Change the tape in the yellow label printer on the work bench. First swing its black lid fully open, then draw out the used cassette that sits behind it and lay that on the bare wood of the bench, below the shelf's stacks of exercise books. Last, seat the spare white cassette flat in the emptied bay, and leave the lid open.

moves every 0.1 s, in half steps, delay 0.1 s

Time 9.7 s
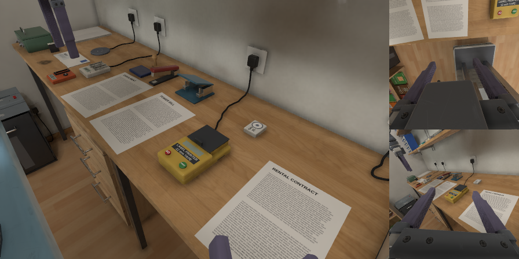C539 R515554271494512599592539501080e514473212 L428549377500600500568500427080e401431336

hold
R507502514496500500500
R519508538488502501500
R534514567479502503500
R550520595471504504500
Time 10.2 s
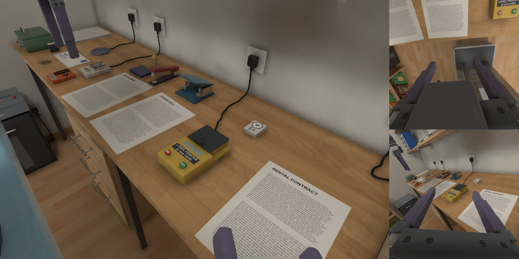C539 R518555276494517598592540498080e515471217 L428549377500600500568500427080e401431336

R559524613464504505500
R564526621462506506500
R566526627462506506500
R565524629462506506496
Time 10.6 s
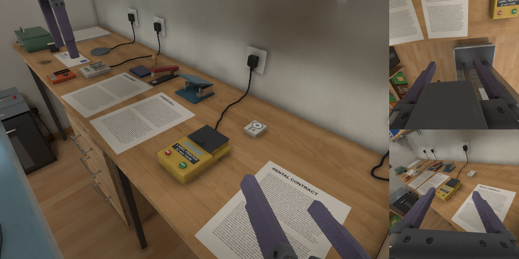C539 R527559294495536593590542489080e520463237 L428550377500600500568500427080e401431336

R565524629461506503500
R563526628461508503495
R560528629461508503500
R560530629461508503500
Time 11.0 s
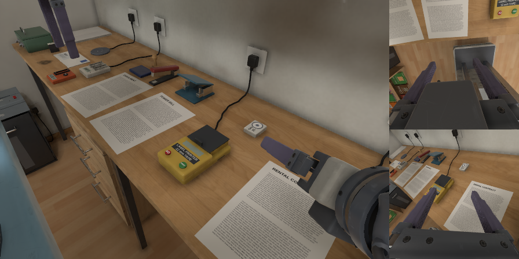C539 R538564316496557582588540476075e518458259 L428550377500600500568500427080e401431336

R560530630461510503500
R558532630462510502500
R555532631462512500500 L515510505502498496500
R551532631463514498496 L539526512507496490500
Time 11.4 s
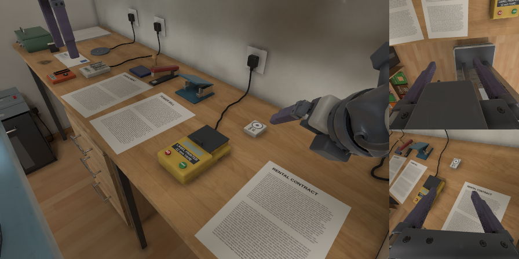C539 R546569333498571571587537466075e515458277 L428550377500600500568500427080e401431336

R544532634467516495500 L567548521513494482500
R539534636469516492495 L591564528520492476500
R530540636472518489500 L604576532524490474500
R524546636476520486500 L612580534529488472500
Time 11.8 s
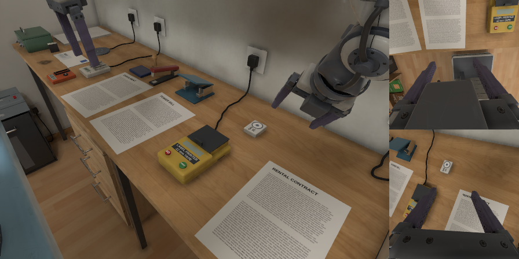C539 R552576356506584555584526452070e512464293 L442560381512599511571499430080e409434344

R518554630480522482500 L613584532532488471500
R513562626485524480500 L612584529533488472500
R507570621492526474500 L610582524533488472500
R499578617499526469500 L611578518536486471500
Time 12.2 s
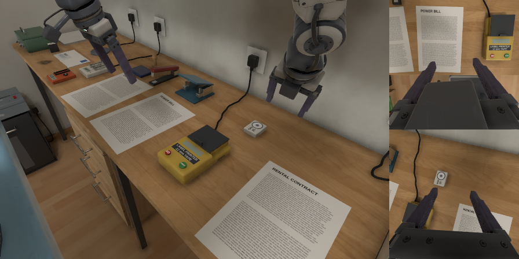C539 R554584373519587546580514441070e507474309 L458572386523594526575500434080e426442354

R494576597504524469500 L596568513534488474500
R490562573506520474500 L573552506527490480500
R489546550508514479500 L552536503522492486500
R489536537510510483500 L538526500517494488500
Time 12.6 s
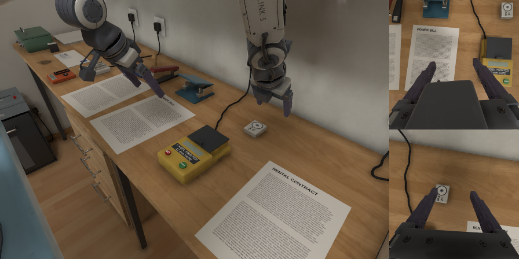C539 R553595386537582544574503433070e502486320 L470581387532585542579501439080e442454355

R487532532511506485500 L533522500515494492500
R486532529511506487500 L530520501515494492500
R484536530511506487500 L533524500515494492500
R480546528512508484500 L540530499519492489500
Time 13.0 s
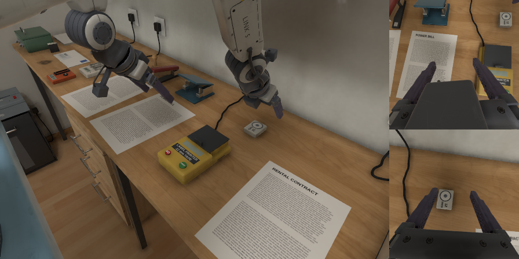C539 R551601391545576547571501430070e499492324 L476585387534579551582502442080e450460354

R480548524511508485500 L540530499519492489500
R484536515 L529522499
R492518507505502494500
L506504501
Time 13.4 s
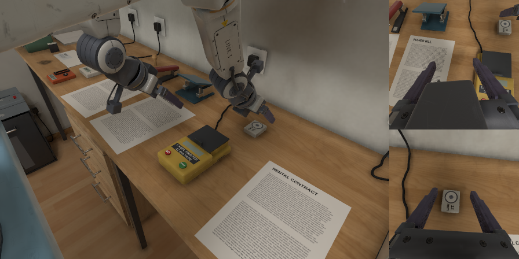C539 R549606394551571549569500428070e496499327 L481588387536574557583502445080e457468351

hold
hold
L500500500
R497510501500500500490
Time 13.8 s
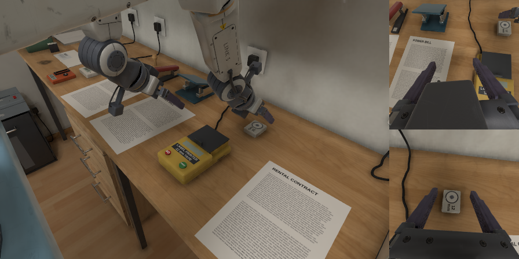C539 R549606394551571549569500428070e496500327 L481589387536574557583502445080e457468351

R495532502
R492548503
R493554501
R496546500
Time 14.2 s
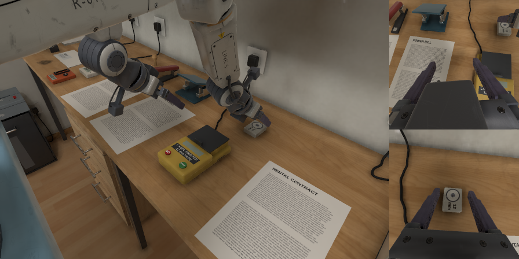C539 R548612394551571549569500428060e496505328 L481589387536574557583502445080e457468351

hold
R500514500500498500497
R500506500500498500497
R500502500500500500483
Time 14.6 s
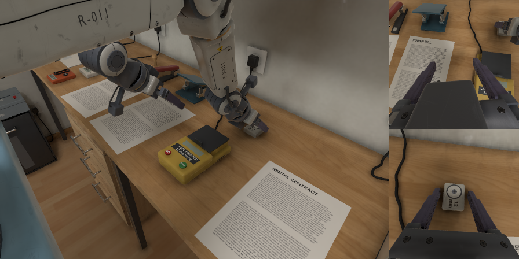C539 R547616394551571549570500428048e496508328 L481589387536574557583502445080e457468351

R500500500
hold
L500500500502500501500
R500500500500500500492
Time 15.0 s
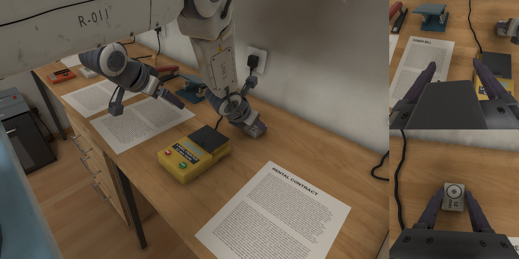C539 R547616394551571549569500428047e496508328 L481589387536574558583503445080e458468350

hold
hold
R504484497495496502490
R507470495489490504500
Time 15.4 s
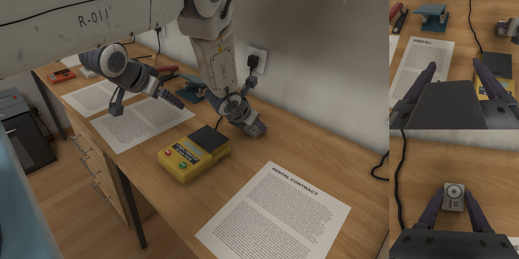C539 R547616394551571549570500428047e496508328 L481589387535573558583503445080e458468350

R511468490480480508500
R514480485474472512500
R516488481473466514500
R515488478475462515500
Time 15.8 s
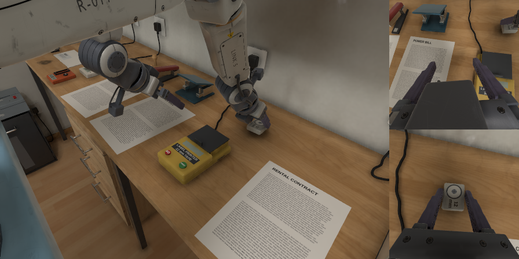C539 R549612392541579546578496438047e500502326 L481589387536573558583503445080e458468350

R515482474480458515500
R511478468481456516500
R507472463488454516500
R501468456492452516500
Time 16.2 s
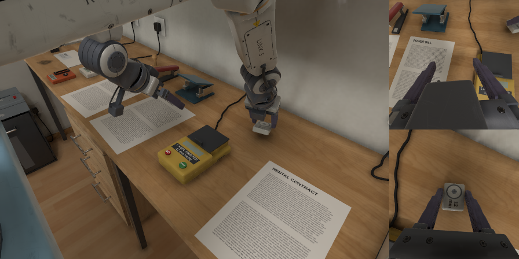C539 R551609388524586544590497457047e506499321 L481589387536573558583503445080e458468350

R493468446498452514500
R487468439503450512500
R480470431508450511500
R475470428511452510500 L502500496
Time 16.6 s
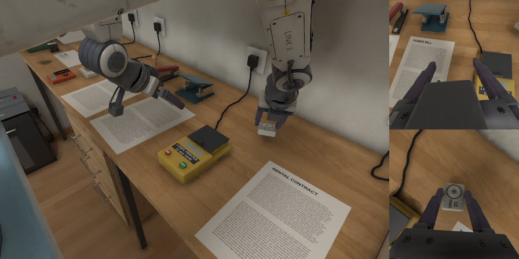C539 R549604377503587549599505485047e512493313 L481589387536573558583503445080e458468350

R468470423514452507500 L518502482501506498500
R465470419518454504500 L538506463499512497491
R463470416522454504500 L563512442500520496500
R459472414525454503500 L580514425500524496492
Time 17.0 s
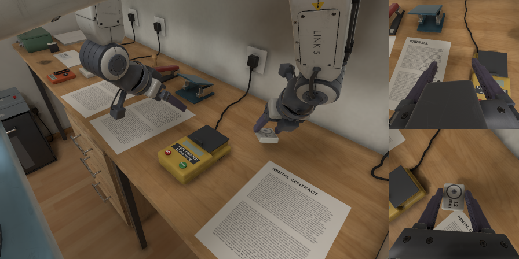C539 R545599366490583555599507507047e518487305 L486589383539573556581502441071e460469347

R457474413525454503500 L589518416503528495500
R455474412525456503500 L590520414503528495500
R457476418522460504500 L575524427501524494500
R462480426519466502500 L556528443500518496500
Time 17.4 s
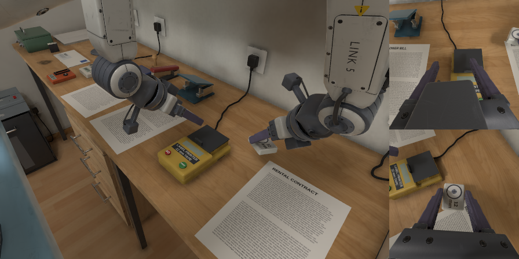C539 R538595351473574562594506533047e523484295 L500593369550571550571501429066e465474338

R473486449514476502500 L534522465
hold
hold
L501502498500502500500
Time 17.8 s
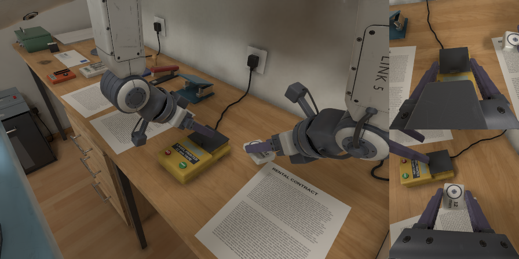C539 R535594347468571563591505541047e525483291 L503595366552571548568500427066e467477335

hold
L500500500
L500504500500500500481
L497524501
L495548502500500500493
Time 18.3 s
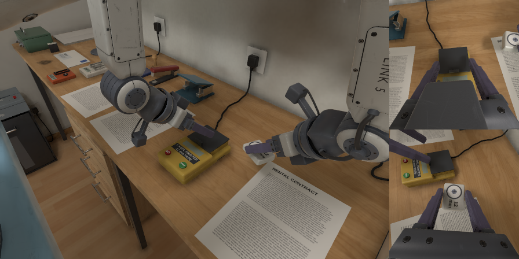C539 R535594347468570563591505541047e525483291 L503596366552571548568500427047e467478335

L492560503
L495558502
L497540501
hold
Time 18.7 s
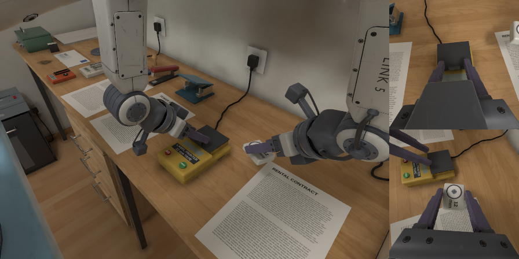C539 R535594347468571563591505541047e525483291 L503604366552571548568500427041e470486336

hold
L498504499500500500486
hold
hold
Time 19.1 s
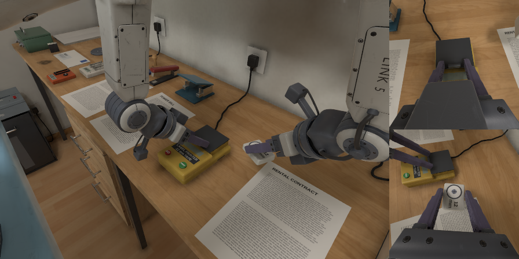C539 R535594347468571563591505541047e525483291 L502606366552571548568500427028e471488336

L500500500500500500497
hold
hold
L500496500499500502490
L506476505495500506490
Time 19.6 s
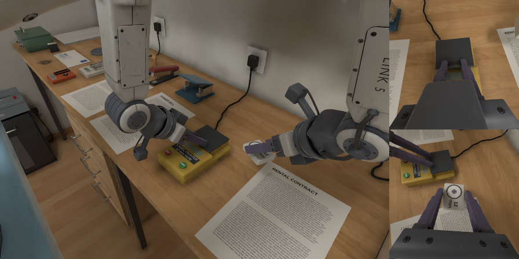C539 R535594347468571563591505541047e525483291 L502606366552571548568500427027e471487336

L514452513488500512490
L526432525483500516500
L536426535482500520500
L548432547481500522500
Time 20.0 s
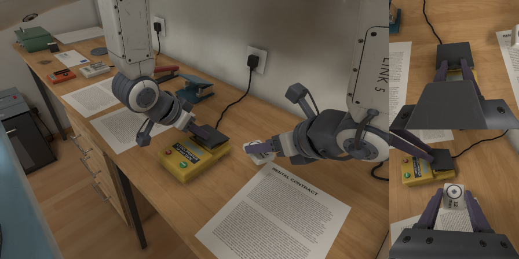C539 R535594347468570563591505541047e525483291 L506597370544580541568500427027e465476340

L555442553480500524500
L555456548482500520500
R500500500 L550470539484500515500
L543482530487502509500
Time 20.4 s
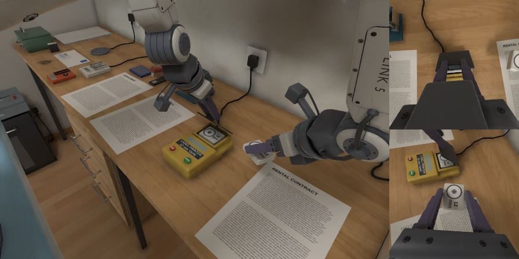C539 R535594347468571563591505541047e525483291 L513591377535587534568501427027e460469346

L538490527490502506500
L533496524492502507500
L532498526493500505500
L532502526492500507500
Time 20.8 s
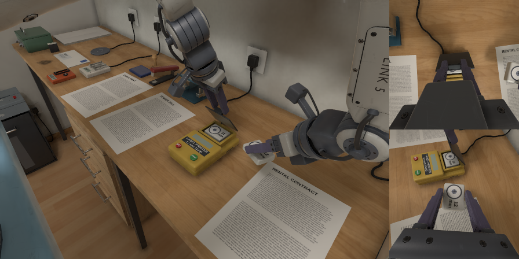C539 R535594347468571563591505541047e525483291 L518591381531590529568500427027e460471349

L535508528491500509500
L534510525491502509500
L525510517
hold
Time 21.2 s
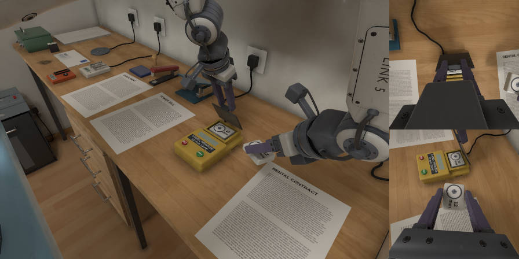C539 R535594347468571563591505541047e525483291 L523591386527593525568500427027e462476352

L505510503497502501500
hold
hold
hold
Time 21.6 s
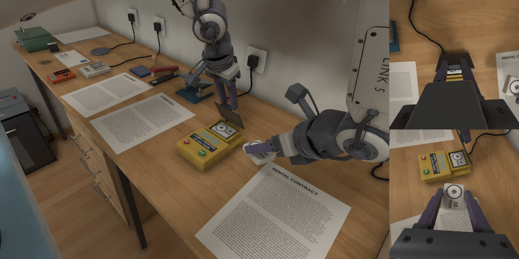C539 R535594347468571563591505541047e525484291 L523591386526593525568500427027e462476352

hold
L498510499500502500513
hold
hold
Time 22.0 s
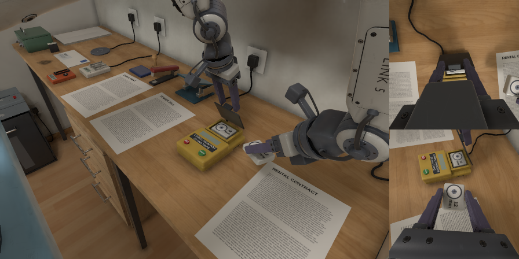C539 R535594347468571563591505541047e525484291 L523592386526593525568500427040e462477352

hold
L500498500501498498500
L501498503505498494500
L501496503510498489500
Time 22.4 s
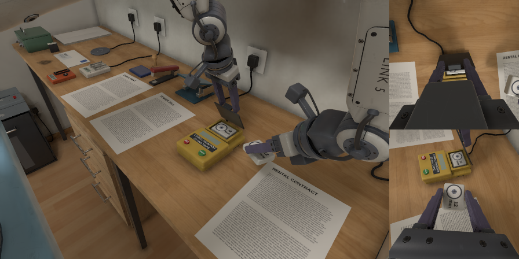C539 R535594347468571563591505541047e525483291 L523592386527593525568500427040e462477352

L501496503513498486500
L502496501514498485500
L500496500514498485500
L503496499514500485500
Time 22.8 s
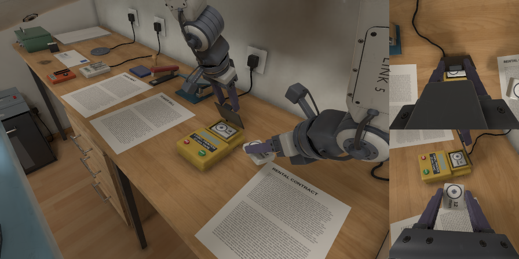C539 R535594347468571563591505541047e525483291 L523592387534588533569501428040e462476350

L503496499515500483500
L504496500518500480500
L504496500520500476500
L507496499525502472500
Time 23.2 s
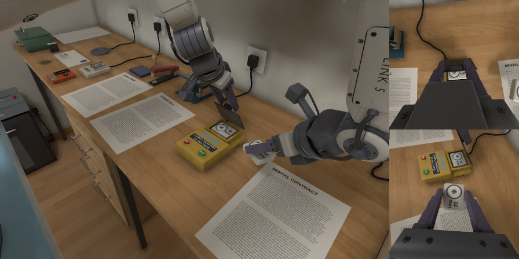C539 R535594347468571563591505541047e525483291 L523591387542580542569501428040e463475349

L508496497529502467500
L508496497532502462500
L506496496532502460500
L505496498534502461500
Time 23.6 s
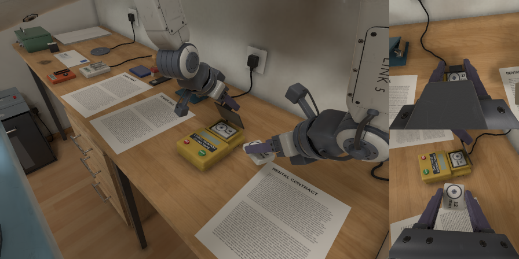C539 R535594347468571563591505541047e525483291 L524591387556563554569500428040e466480346

L504496497534500461500
L504496497532500465500
L501496498528500469500
L500496500521500479500
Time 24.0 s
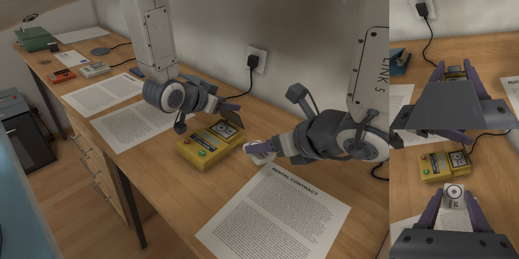C539 R535594347468571563591505541047e525483291 L524590387566542563569500428040e470490344

hold
hold
hold
hold
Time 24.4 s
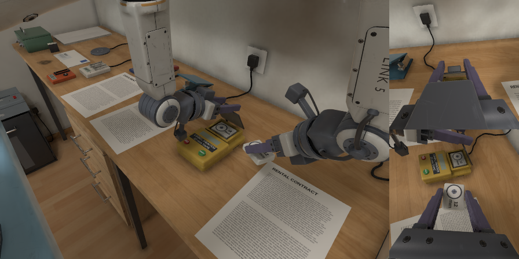C539 R535594347468571563591505541047e525483291 L525590387567537564569500428040e471494343

hold
L498500499500500500480
hold
hold
L500500500
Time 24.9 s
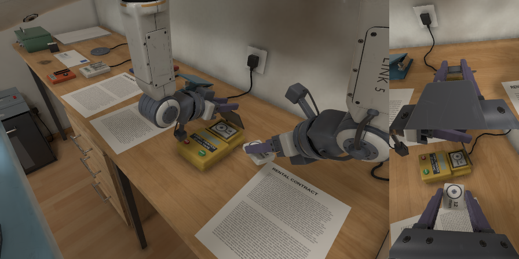C539 R535594347468571563591505541047e525483291 L524590387567537564569500428027e471494343

L500500500496502505500
L500498500488502512500
L500498500482502520490
L498498499475500526500
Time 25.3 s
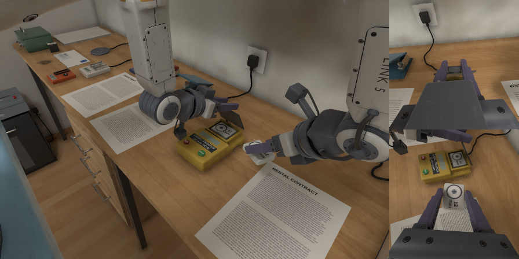C539 R535594347468571563591505541047e525483291 L525590387566543562569500427027e470490344

L496498498473500529500
L496500498472500531500
L496502498470502530500
L496504498470502530500
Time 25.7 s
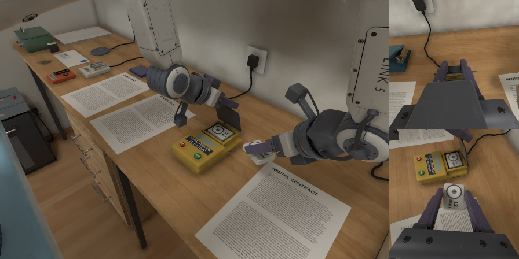C539 R535594347468571563591505541047e525483291 L524590387557562554569500427027e466481346

L495506496470502530500
L494508495471500533500
L495508496472500531500
L496510494474502527500
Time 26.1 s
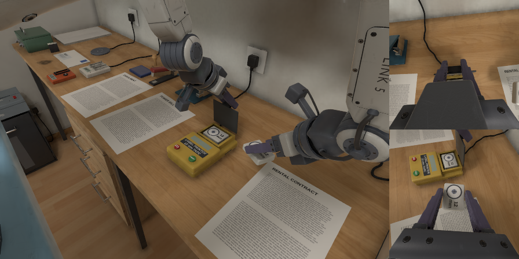C539 R535594347468571563591505541047e525483291 L524590387545578544569501428027e463476348

L497510492478502523500
L499510493481502517500
L501508494485502513500
L502508496488502512500
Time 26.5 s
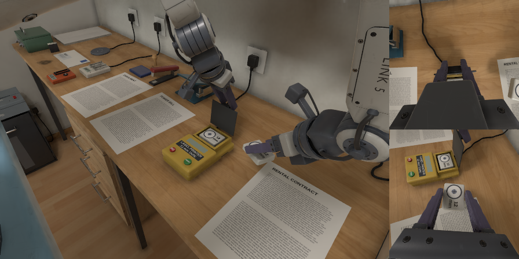C539 R535594347468571563591505541047e525483291 L523591386536587535568501427027e462475350

L501508498489502510500
L499508497489500510500
L498510495489500510500
hold
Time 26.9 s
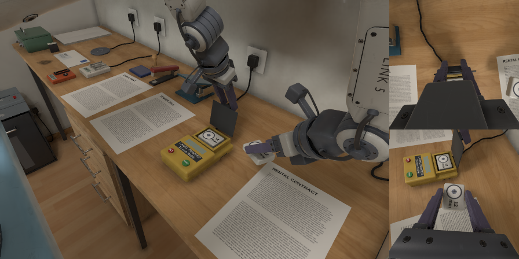C539 R535594347468571563591505541047e525483291 L523592386531590530568501427027e462476351

hold
L498506499
hold
hold
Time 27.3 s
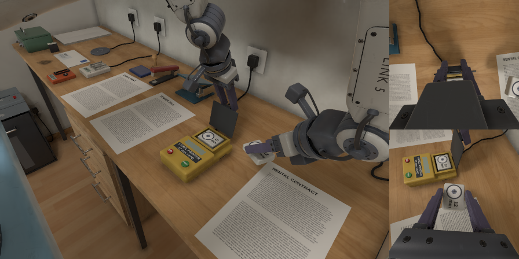C539 R535594347468571563591505541047e525483291 L524592386530591528568500427027e462476351

hold
hold
L499506502496500503500
L503508504496500505500
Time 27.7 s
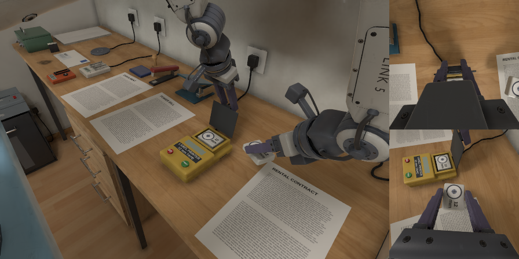C539 R535594347468571563591505541047e525483291 L524592386529592528568500427027e462476351

L505510507493500505500
L507510508
L505510507496500503500
hold
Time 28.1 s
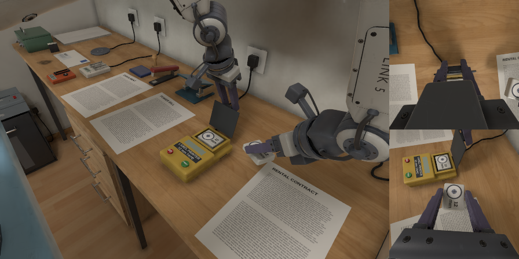C539 R535594347468571563591505541047e525483291 L525593387527593525568500426027e463478353

hold
L499506502
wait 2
L499506502500500500515
hold
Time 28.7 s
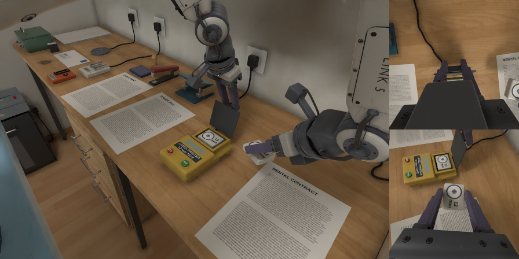C539 R535594347468571563591505541047e525483291 L525593387527593524568500426036e463479353

hold
hold
L495486496
L491464491
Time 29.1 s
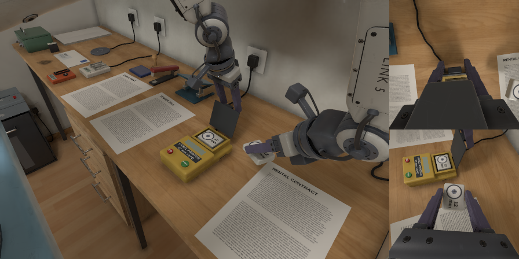C539 R535594347468571563591505541047e525483291 L525594387527593524568500426042e463479353

L483448481504498502507
L476448466512494503500
L471466459521492503511
L470490457526492501500
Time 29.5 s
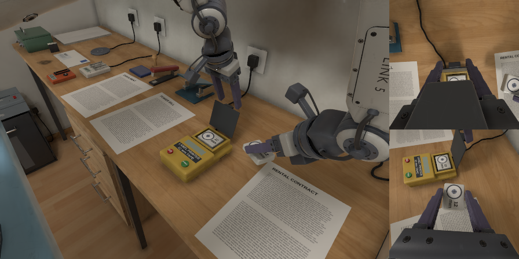C539 R535594347468571563591505541047e525483291 L522587384526593528569503427059e461471348

L468508460527494495509
L471522464523496489500
L471532468519498484507
L473538474513502482500
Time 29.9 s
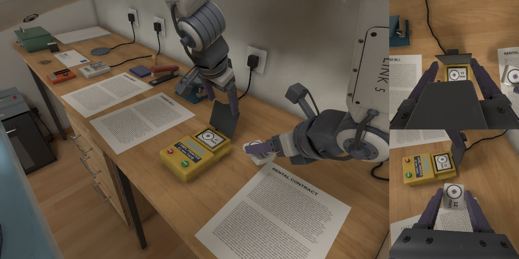C539 R535594347468571563591505541047e525483291 L516588377527587542571511431076e462471341

L474544476509506477500
L474548481505508476500
L474556481501510474500
L476562482499510475500
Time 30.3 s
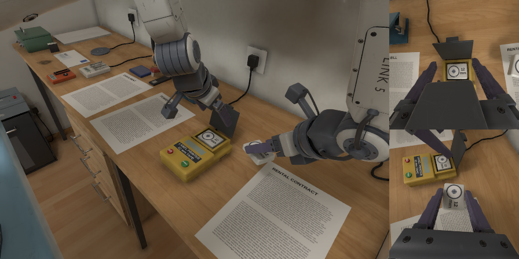C539 R535594347468571563591505541047e525483291 L512596375538581545570507429076e465475341

L484548483498508481500
hold
hold
hold
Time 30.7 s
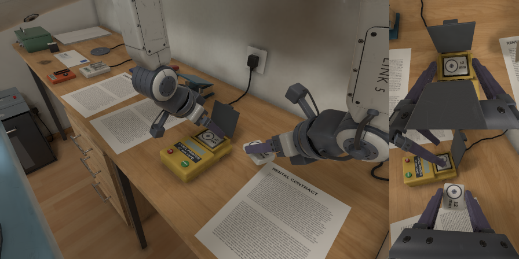C539 R535594347468571563591505541047e525483291 L510602373546578543568501427076e467480342

hold
hold
L505514507500500500494
L512526512500502500492
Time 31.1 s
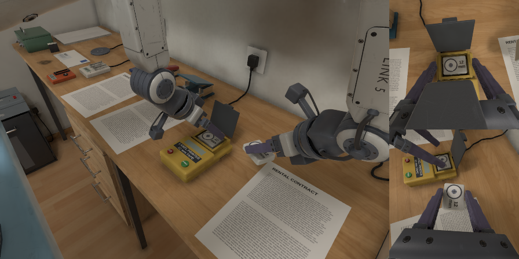C539 R535594347468571563591505541047e525483291 L510602373546578543568500427070e467481342

L512534512
L509534509
L505530504
L501526503
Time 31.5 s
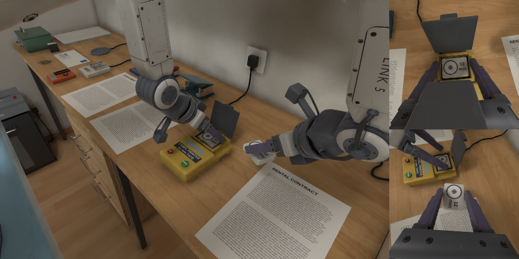C539 R535594347468571563591505541047e525483291 L511608374546578543567500426068e469486344

hold
hold
L498508499
L498508499500500500488
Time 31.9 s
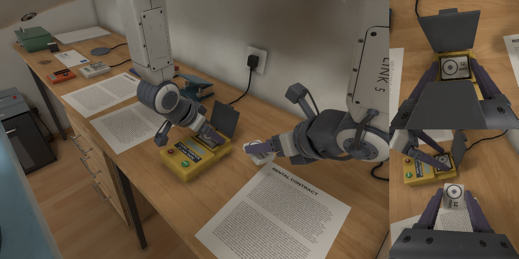C539 R535594347468571563591505541047e525483291 L511609375547577543567500426068e469487344

hold
hold
L498506499499500502492
hold
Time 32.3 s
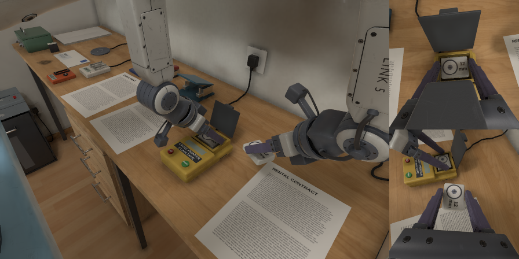C539 R535594347468571563591505541047e525484291 L512609375547577543567500426060e469487344

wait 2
L498486499499500502490
L496466500
L483448512
L467444531
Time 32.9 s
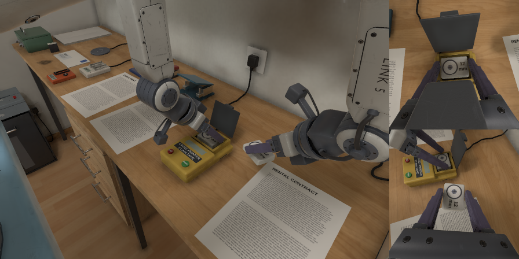C539 R535594347468570563591505541047e525483291 L511605375546578543567500426060e468484344

L444458557499500502500
L429476584498498504500
L438494606
L463508620
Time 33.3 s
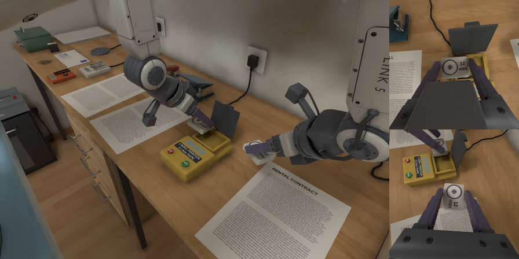C539 R535594347468570563591505541047e525483291 L502600386545579542568501426060e462478354

L500520626
L527528628
L548532627501500498500
L559536623
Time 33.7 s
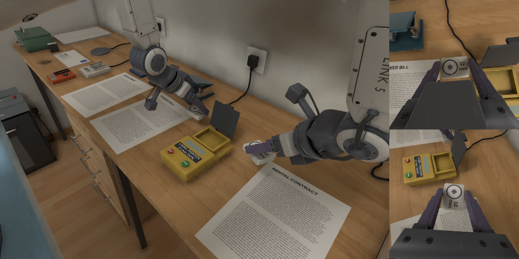C539 R535594347468571563591505541047e525483291 L504604405545579542568501427060e458484367

L557542613502500496500
L551546597
L534548567
L519544538
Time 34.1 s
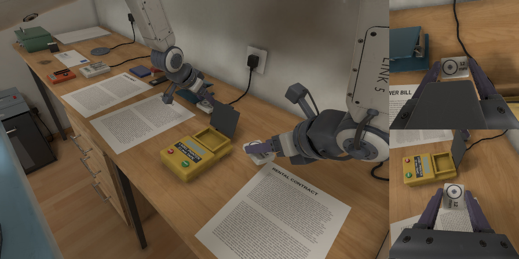C539 R535594347468571563591505541047e525483291 L512611422546578542568500427060e457496374

L508532515
hold
hold
hold
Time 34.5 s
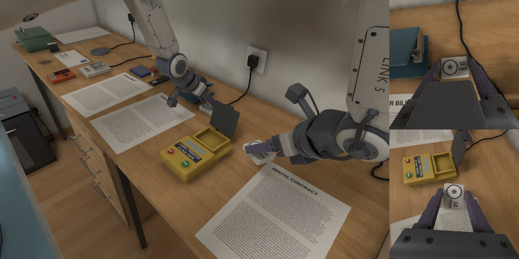C539 R535594347468571563591505541047e525483291 L513615424546578543568500427060e457500375

hold
L500502500500500500511
hold
L500500500
hold
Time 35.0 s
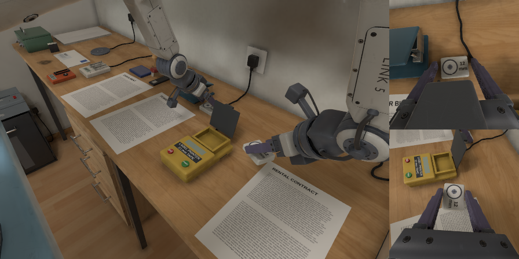C539 R535594347468571563591505541047e525483291 L513615424546578543568500427071e457501375

L499496497
L497482488
R496500505500498500500 L494468471503498499503
R477502525500492500500 L479468441504498500500
R453506548501484498500 L460474421505496503500
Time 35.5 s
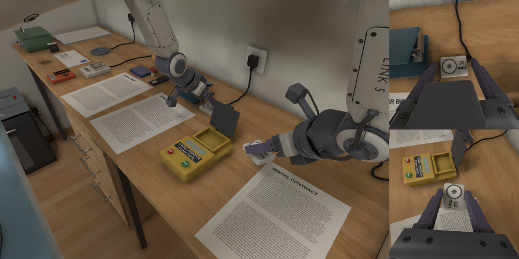C539 R535594347467571563591505541047e525484292 L513612421546577543568500427074e458496373

R426510576502474496500 L436462439502496505500
R409514594503468495500 L422440467497498507505
R397516604503464495500 L424412483491500509500
R395518605504464495500 L433400482487502509500
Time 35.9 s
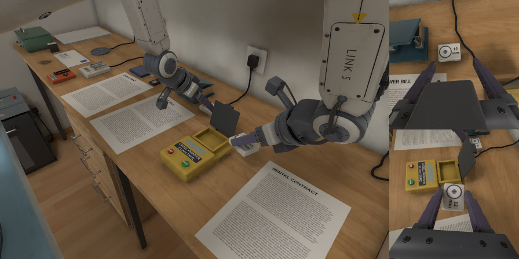C539 R522596361459571557583503555047e519486303 L502604412543579544569502428079e455484370

R409524592504470495500 L449402478487502509500
R431532571504478497500 L461416479489502508500
R458526546503486499500 L476444486493502505500
L486468491
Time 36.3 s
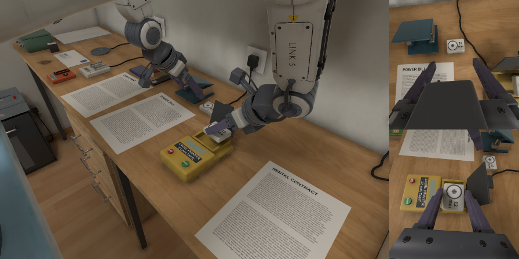C539 R510599372453571553575501566047e513492313 L496591409541583539568501427079e448469368

R491506509
hold
hold
hold
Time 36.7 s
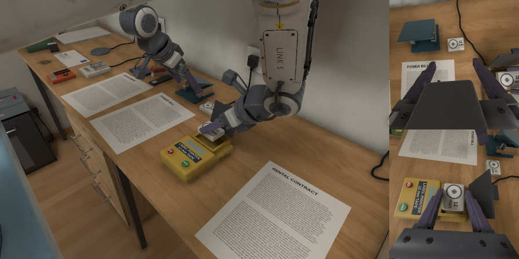C539 R509601374452570552574500568047e512493313 L494588409540583538568501427079e447467367

R502514501
R502528501
R502534501
R502534501
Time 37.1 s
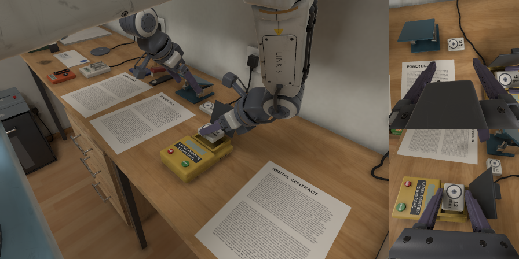C539 R509605374452570552574500568047e513496314 L494588409540583538568501427079e447467367

R502530501 L500500500
R500528500
R500520500
hold
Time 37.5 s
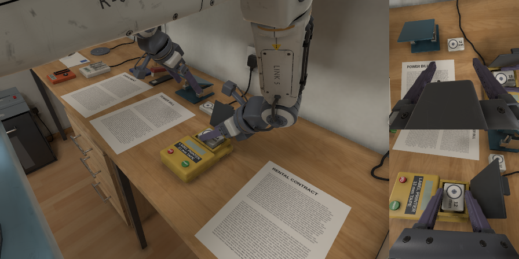C539 R509609374452570552574500568047e513500314 L494588409540583538568501427079e447467367

R500504500
hold
hold
R500500500500500500510
R500500500500500500505
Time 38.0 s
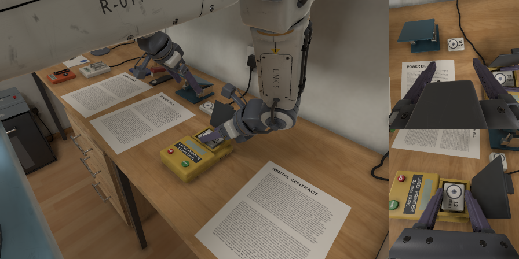C539 R509609374452570552574500568048e513500314 L494588409540583538568501427079e447467367

hold
R500500500498500499495
hold
hold
R500500500500500500500
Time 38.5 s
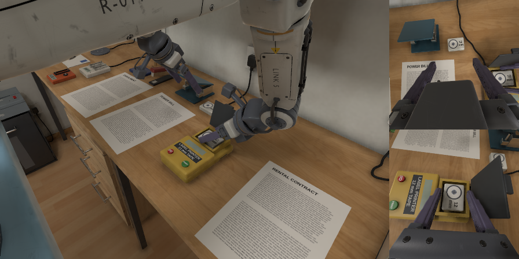C539 R509609374452571552574500568050e513500315 L494588409540583538568501427079e447467367

hold
R500488500
R499466497
R502440486500500500503
R504418464
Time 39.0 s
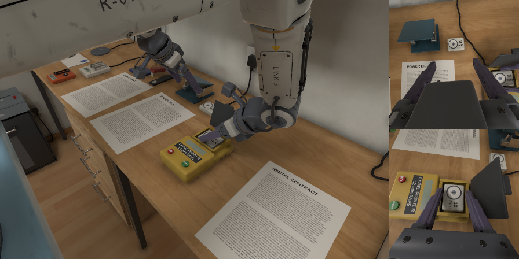C539 R509605374452571552574500568052e513497314 L494588409540583538568501427079e447467367

R508404446500500500528
R508400433
R508406433
R506420441
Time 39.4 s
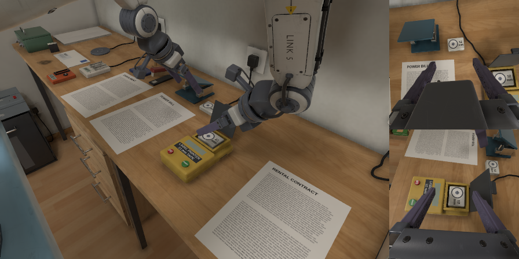C539 R510590365452571552574500567080e513481307 L494588409540583538568501427079e447467367

R504442455
R500466473
R500484487
hold
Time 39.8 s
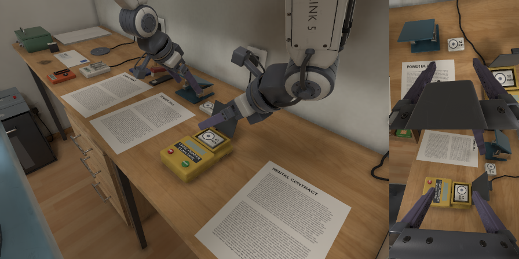C539 R511583360452571552574500567080e513474303 L494588409540583538568501427079e447467367

hold
hold
hold
hold
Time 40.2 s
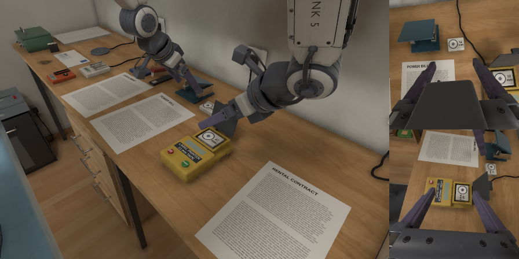C539 R511583359452571552574500568080e513474303 L494588409540583538568501427079e447467367

hold
hold
hold
hold
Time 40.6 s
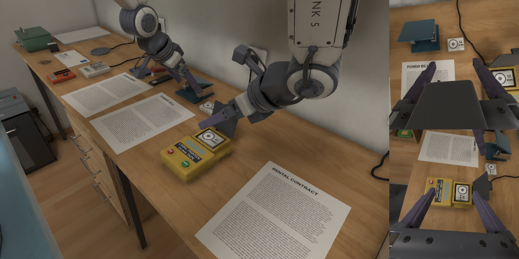C539 R511583359452571552574500568080e513474303 L494588409540583538568501427079e447467367

hold
hold
hold
hold
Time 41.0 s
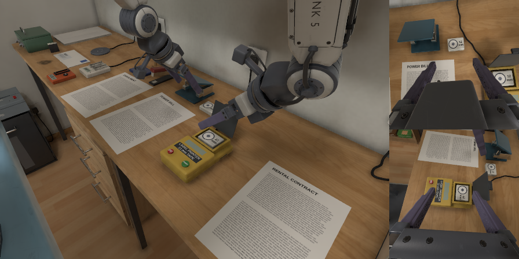C539 R511583359452571552574500568080e513474303 L494588409540583538568501427079e447467367

done
